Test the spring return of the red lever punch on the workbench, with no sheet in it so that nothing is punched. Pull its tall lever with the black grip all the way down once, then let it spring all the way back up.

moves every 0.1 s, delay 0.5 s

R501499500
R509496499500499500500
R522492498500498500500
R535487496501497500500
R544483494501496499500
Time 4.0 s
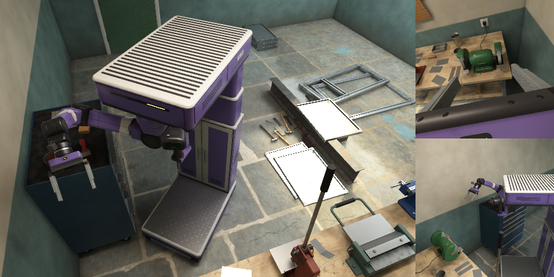C545 R379729404538557427410502456110e342734525

R550482494501495499500
R551482494501495499500
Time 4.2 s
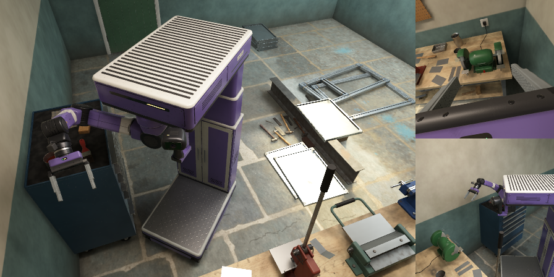C545 R380729403538557427411503455110e342734525

R550482494500495498500
R550482494500495498500
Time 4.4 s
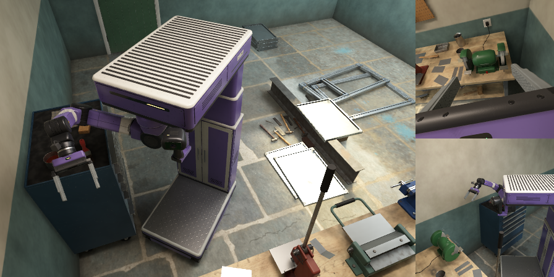C545 R386727403539557428411503454110e342732524

R550481494500495499500
R550481494500495499500
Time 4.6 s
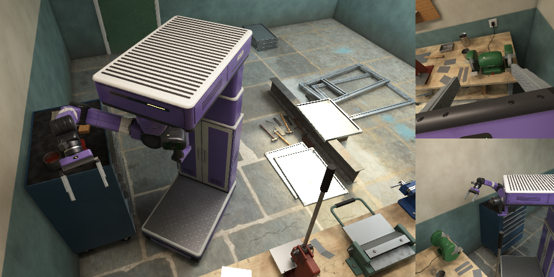C545 R396723401542558430413504451110e343727520

R550481494500495499500e510482466
R550482494501495499500e510489458
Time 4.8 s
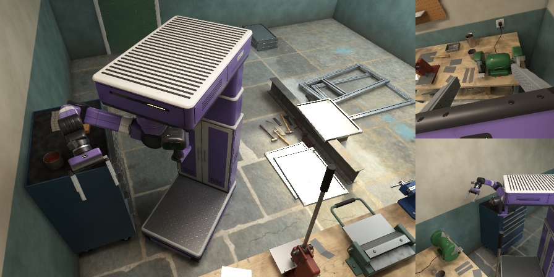C545 R407719400545558432415505448110e344721515

R550482494501495498500e511496451
R550481494500495498500e513499448
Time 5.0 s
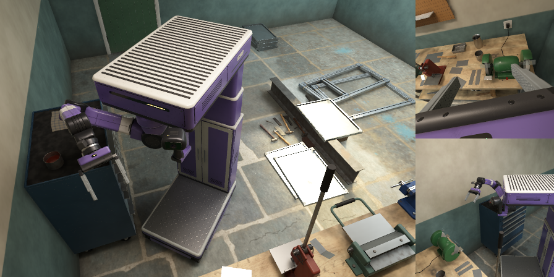C545 R418715398548558434417506444110e345716509

R550481494500495499500e518498448
R550482494500495499500e523500445
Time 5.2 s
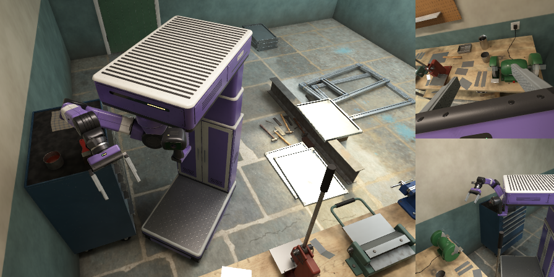C545 R429711397551558436419506441110e348710503

R550482495500495498500e527499448
R550482495500495498500e531500449
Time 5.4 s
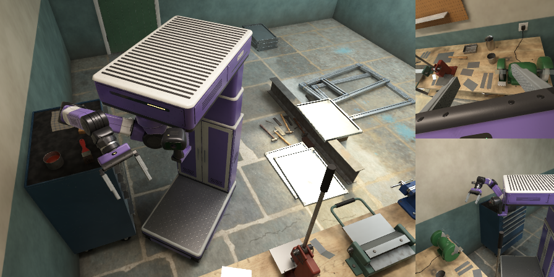C545 R441708395554558439422508438110e350707494

R549481494500495499500e536501450
R549481494500496499500e540500453
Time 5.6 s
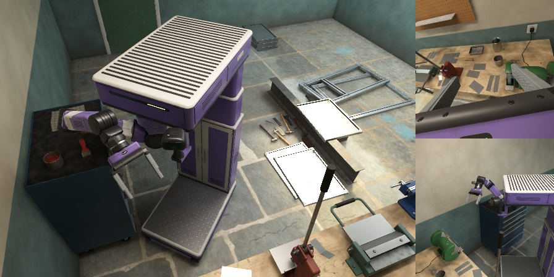C545 R452703394557558441424509435110e353706482

R550481495500496498500e542499459
R550482495500495498500e545499463
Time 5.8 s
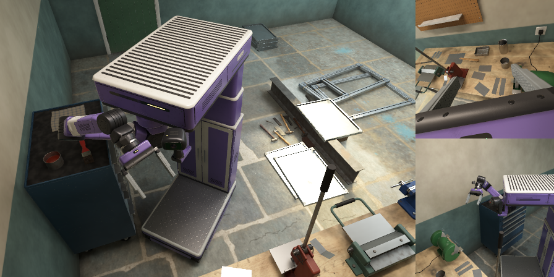C545 R463700392560557444427510432110e359706470

R549482494500495499500e546497469
R549481495499496498500e548497472
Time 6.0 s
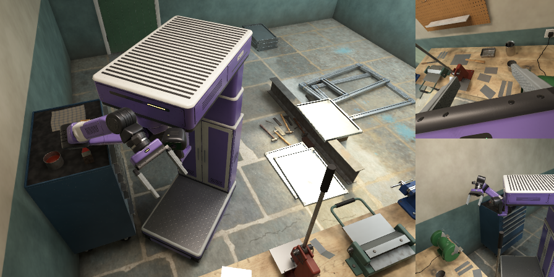C545 R474696391563557447430511430110e366706458

R544483496499496498500e543497479
R535486496500497498500e538501483
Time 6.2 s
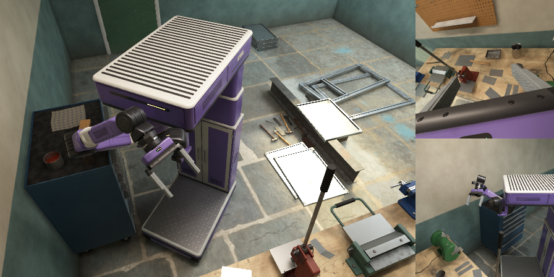C545 R485692390565557449432512427110e375705448

R521490498500498499500e527504487
R508496500
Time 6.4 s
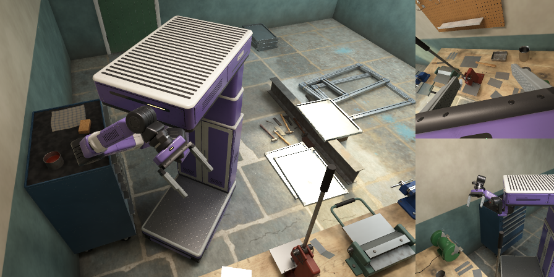C545 R497688388568556452436513425110e385705439

hold
hold
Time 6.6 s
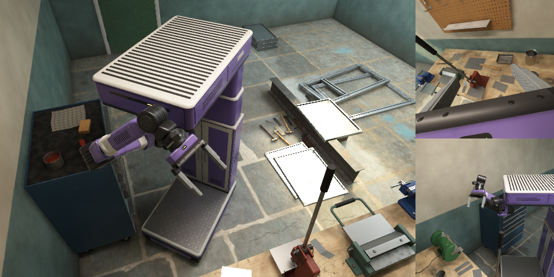C545 R507684387570555454438514422110e396704433

hold
R500498502
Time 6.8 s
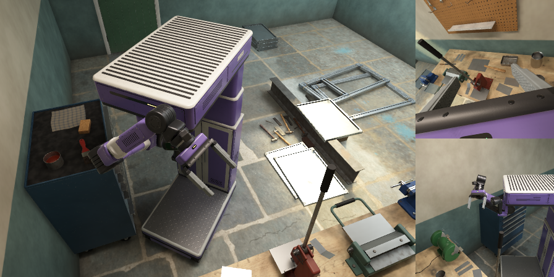C545 R514682386571555456440515421110e405704429

R503499502499500499500
R513503504497498497500
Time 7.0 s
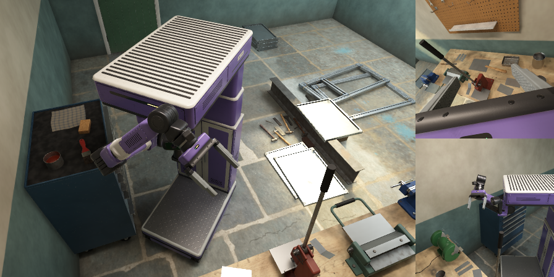C545 R515682386571555456440514421110e408704428

R525507507495496494500
R536509509492494490500
R543512510490493489500
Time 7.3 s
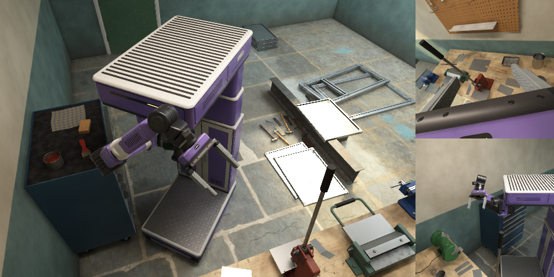C545 R515682386571555456440514421110e408704428

R546512510490493488500e515533483
R547511510490493488500
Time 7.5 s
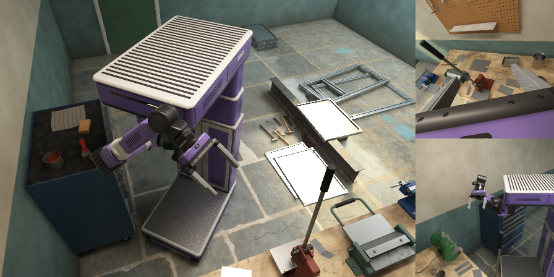C545 R516681386572554456440514421110e408705427

R546510509490493488500
R546509509489494488500
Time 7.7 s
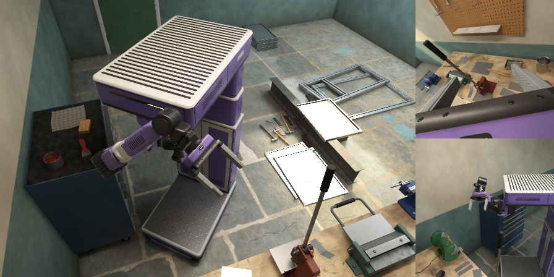C545 R521683387575549456443514419110e409708426

R546509508489494487500
R546508508489494487500
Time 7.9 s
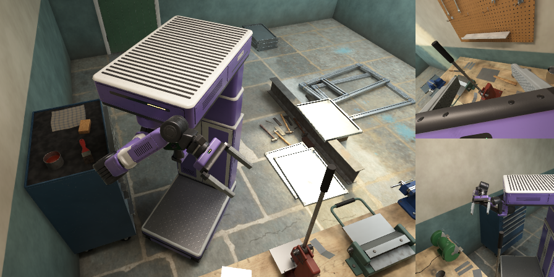C545 R531686389581539457449512415110e410713423

R546506506489495488500
R547505505490496488500
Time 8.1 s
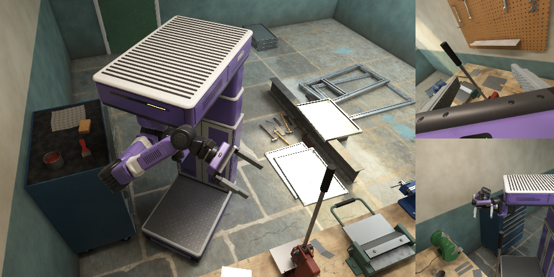C545 R542689391586529459454510411110e415721419

R547504504491496488500
R547503502492497490500
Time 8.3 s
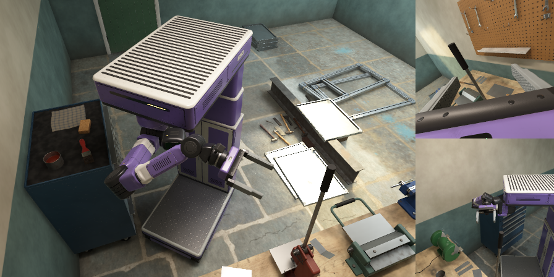C545 R552691392590517461459506409110e420727416

R547501499494498493500
R542499498496499495500
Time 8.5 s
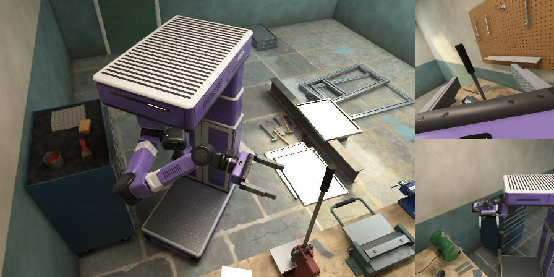C545 R563694394593505465464502407110e427735414

R523498498e529513507
R505498499e519520506
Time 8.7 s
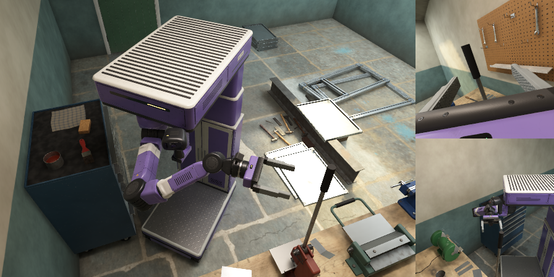C545 R574695395595494468468498405110e437743413

R498498500e517525507
Re518523508
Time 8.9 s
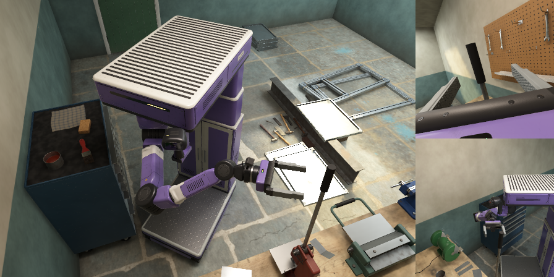C545 R585696395595485471470494405110e447750413

R499498501e517522509
R504498500500500500467e520517510
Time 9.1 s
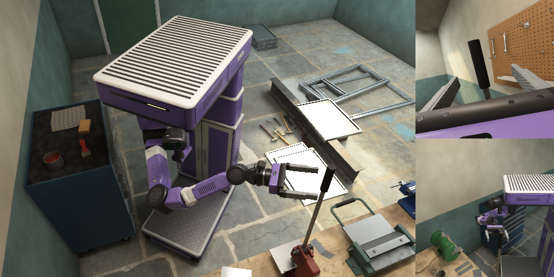C545 R595696395594481473471492405110e457752415

R517497498e522503509
R524496496e521491507
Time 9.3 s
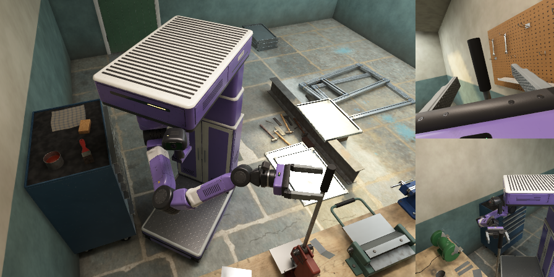C545 R596696394594480473471492405110e461756416

R520495497e515489505
R512496498500501499460
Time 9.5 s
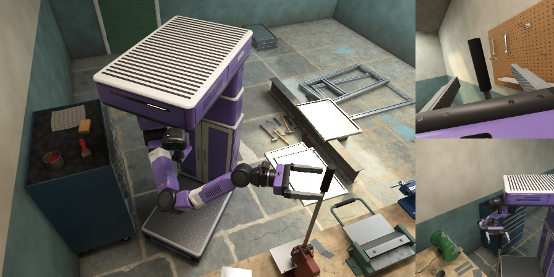C545 R596696394594481473471492405110e465761418

R506497500500501499460
R502497500500500500460
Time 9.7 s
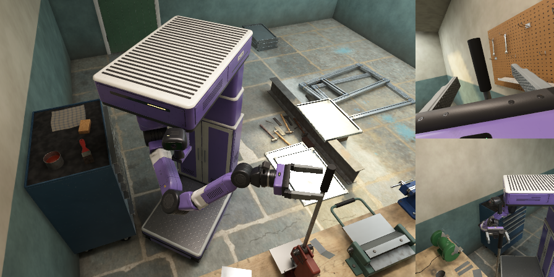C545 R597696394594481473471492405102e469765420

R500497501500500500463
hold
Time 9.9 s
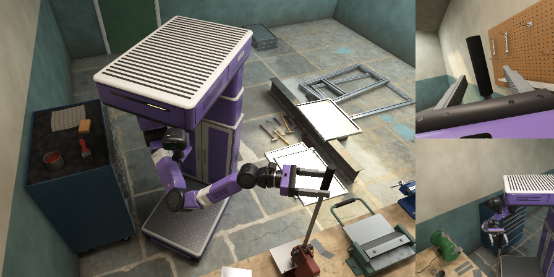C545 R603696393594481473471492405077e474763422

hold
hold
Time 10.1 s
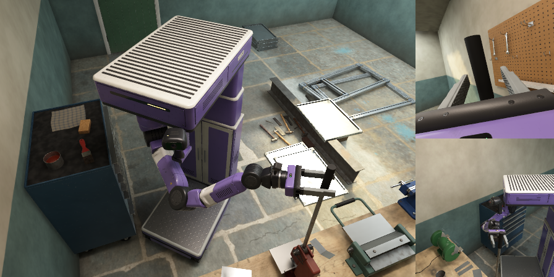C545 R606695392594481473471492405056e476761422

hold
hold
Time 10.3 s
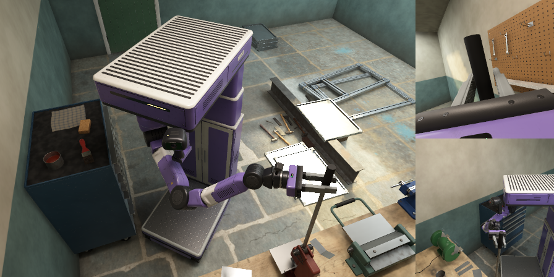C545 R607695392594480473471492405037e477761423

R495500507498500500500
R491501517495500500500
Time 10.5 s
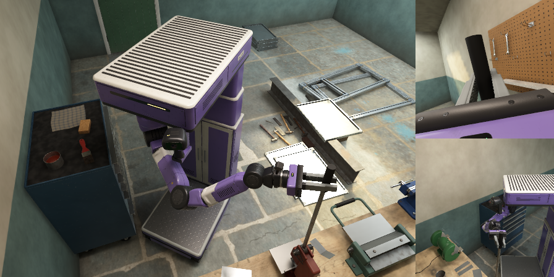C545 R607695393594480472470492405027e477761423

R487504530492500500500
R483507539490500500500
R482510544489500500500
R481513545488500499500
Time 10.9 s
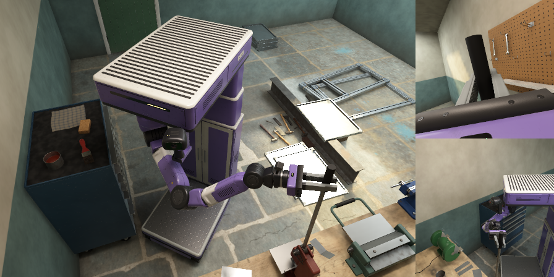C545 R607695393594480472470492405027e477761423

R481516545488501499500
R482519544489501500500
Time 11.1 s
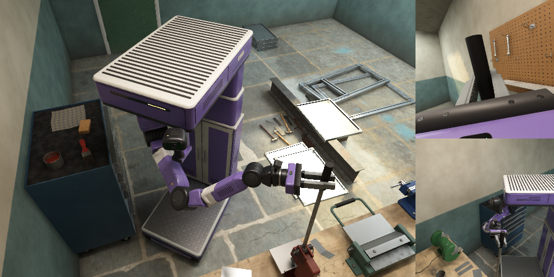C545 R606695396594479473470489405027e476764423

R482521543489501500500e509549528
R483523543488501500500e525568554
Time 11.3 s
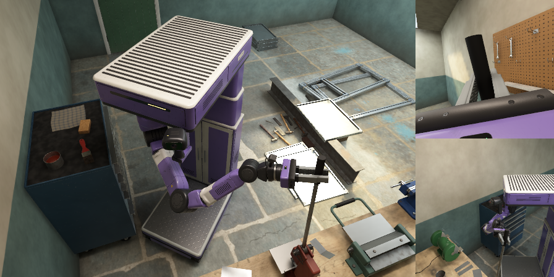C545 R603697405594476474470482406027e475770424

R483525541489502499500e528569570
R484528540489502499500e520560574
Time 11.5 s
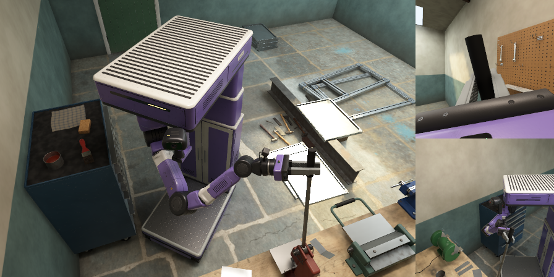C545 R599700415593473476469474409027e474777425

R484530538489502499500e508552571
R485533536489503499500e496544565
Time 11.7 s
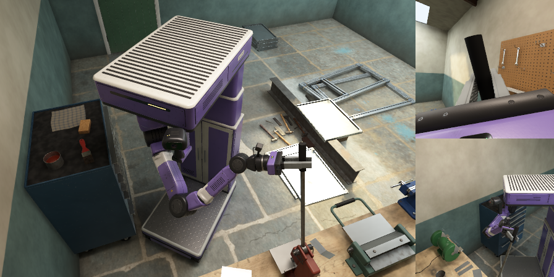C545 R595704425593470477468466412026e473784428

R485535533489503499500e485538556
R486536532489503499500e475533547
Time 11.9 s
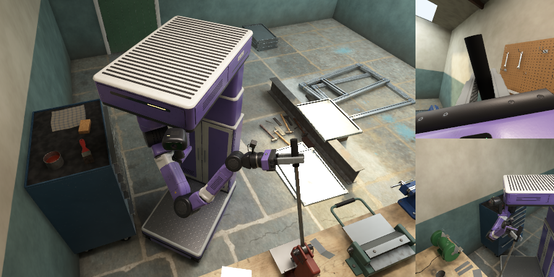C545 R592709435592467480467458415027e479799439

R487538529489503499500e467529538
R488540528489503499500
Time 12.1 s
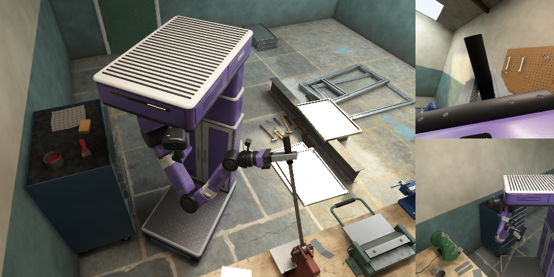C545 R588715444592464482465451420027e483813455

R489541525489503498500
R490541523489502498500
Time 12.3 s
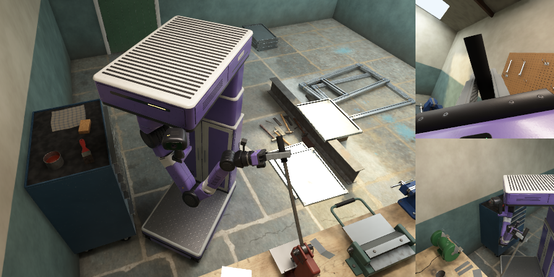C545 R585722452591462483463445425027e482823470

R491542520490503499500
R492541517490503499500
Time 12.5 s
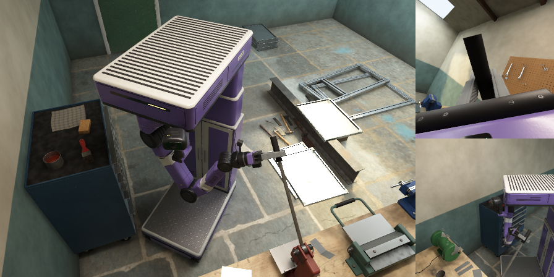C545 R582730459590459484460439431027e477830481

R494533512492502499500
R496525508494502500500
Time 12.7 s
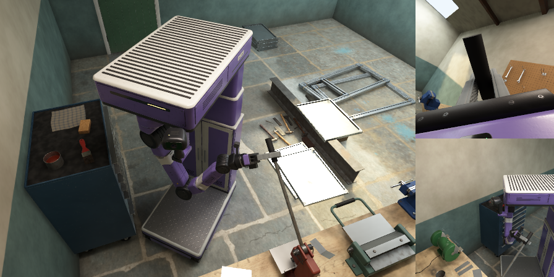C545 R580739466589456486458434437027e468836489

R497522507495502500500
R497522506496502500500
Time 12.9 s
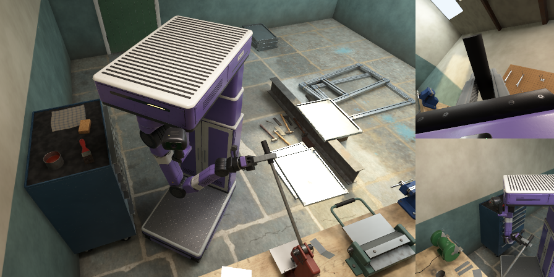C545 R578748471587453489455430444027e459840494

R497521505496502500500
R498518504496502500500
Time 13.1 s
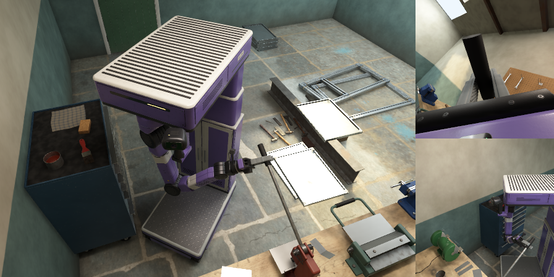C545 R576758476587451491453427451027e451842499

R498515503497502499500
R499510501
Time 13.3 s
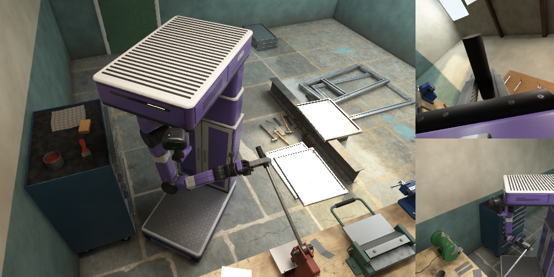C545 R575763478586449492452425455027e447843503

R499507500499501501500
hold
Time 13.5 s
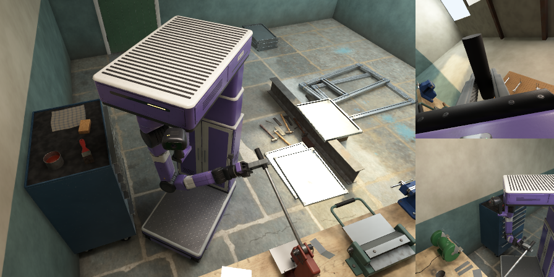C545 R575768479585449493451424458027e445844505

hold
R500499500500500500500
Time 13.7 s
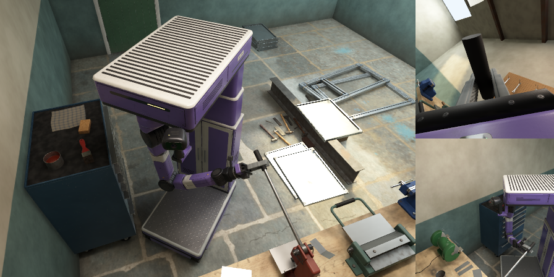C545 R574771480585448493450423460027e443844508

hold
hold
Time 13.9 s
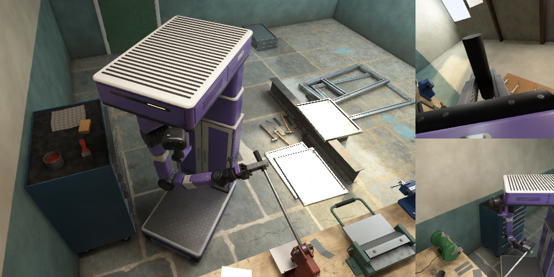C545 R574772480584447493449424461027e443844508

hold
hold
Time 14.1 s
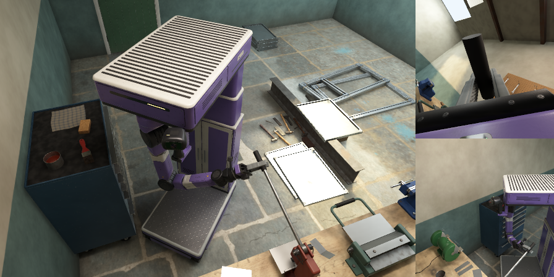C545 R574772480584447494449423461027e443844508

hold
hold
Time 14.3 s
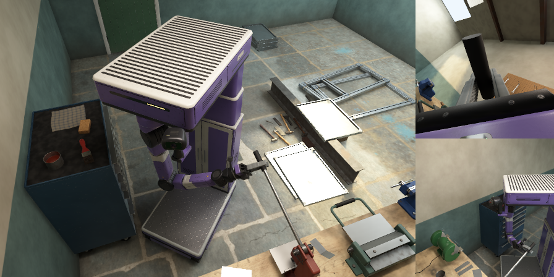C545 R574772480584447494449423461027e443844508

hold
hold
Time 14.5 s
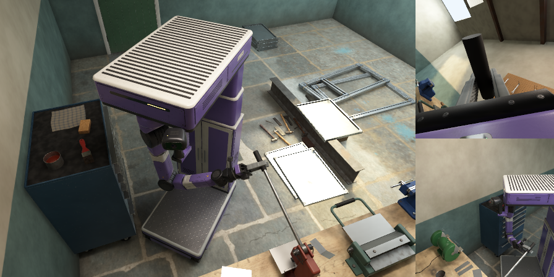C545 R574772480584447494449423461027e443844508

R500499501500500500539
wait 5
R499499501
hold
R494505501499500501540
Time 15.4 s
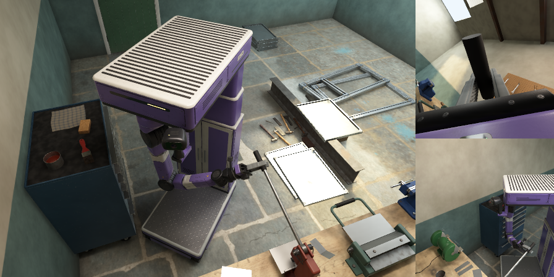C545 R574772480584447494449424461027e443844508

R484515502499501501540
R474520503499501500523
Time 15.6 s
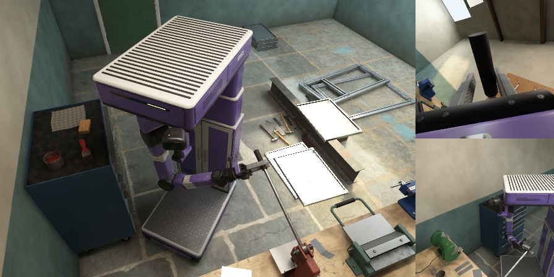C545 R574772480584447493449424461052e443844508

R469519503
R471516502
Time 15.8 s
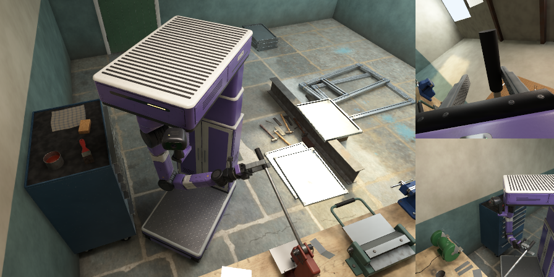C545 R574772480584447493449424461066e443844508

R476513502
R484508502
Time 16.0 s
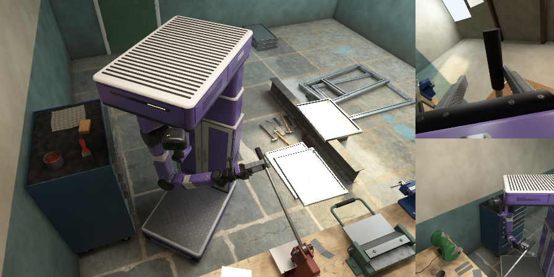C545 R573773480585447494449423461087e442844509

hold
R499499500
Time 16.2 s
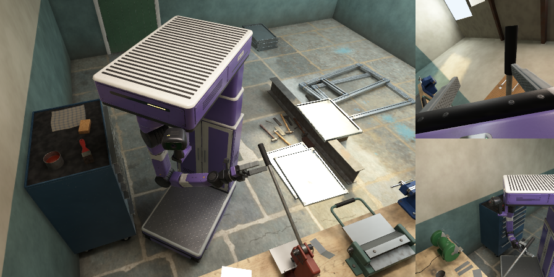C545 R568778481585448493449423462110e436844516

hold
hold
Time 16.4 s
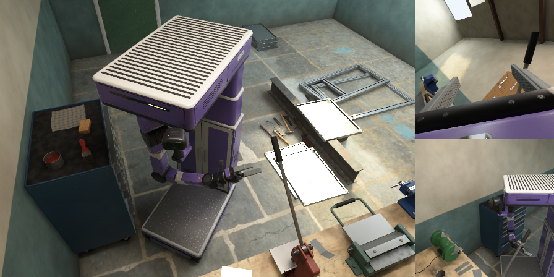C545 R561782481585448493449422462110e431843523

hold
hold
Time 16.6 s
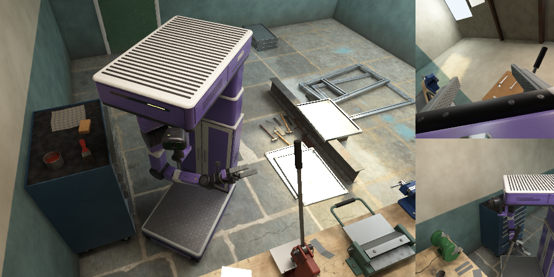C545 R557785482585448493449423462110e428842527

hold
hold
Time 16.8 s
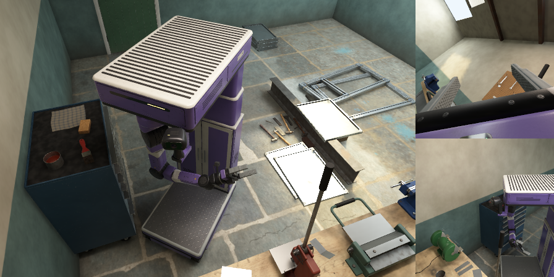C545 R557785482585448493449423462110e428842528

hold
hold
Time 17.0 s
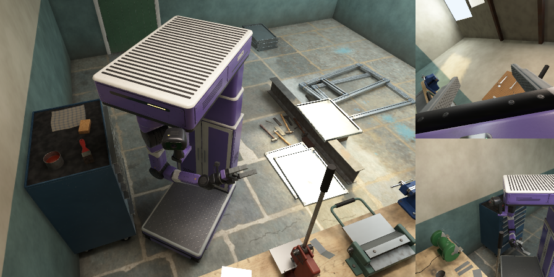C545 R557785482585448493449423462110e428842528

hold
hold
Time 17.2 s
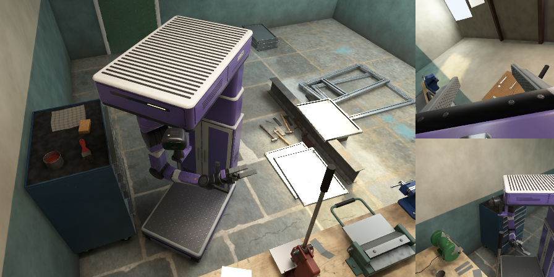C545 R557785482585448493449423462110e428842528

hold
hold
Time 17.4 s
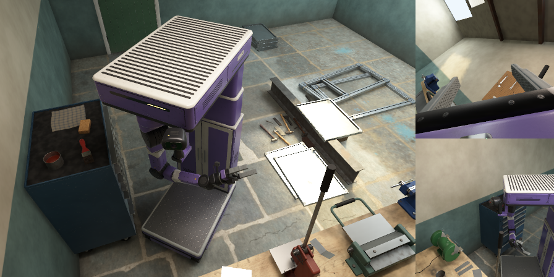C545 R557785482585448493449423462110e428842528

hold
hold
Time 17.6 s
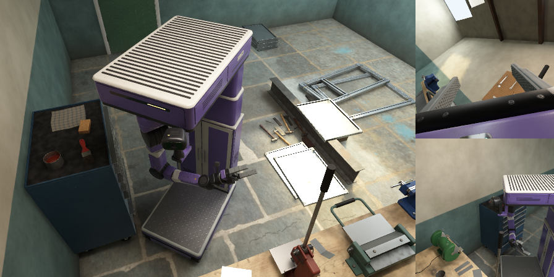C545 R557785482585448493449423462110e428842528

done
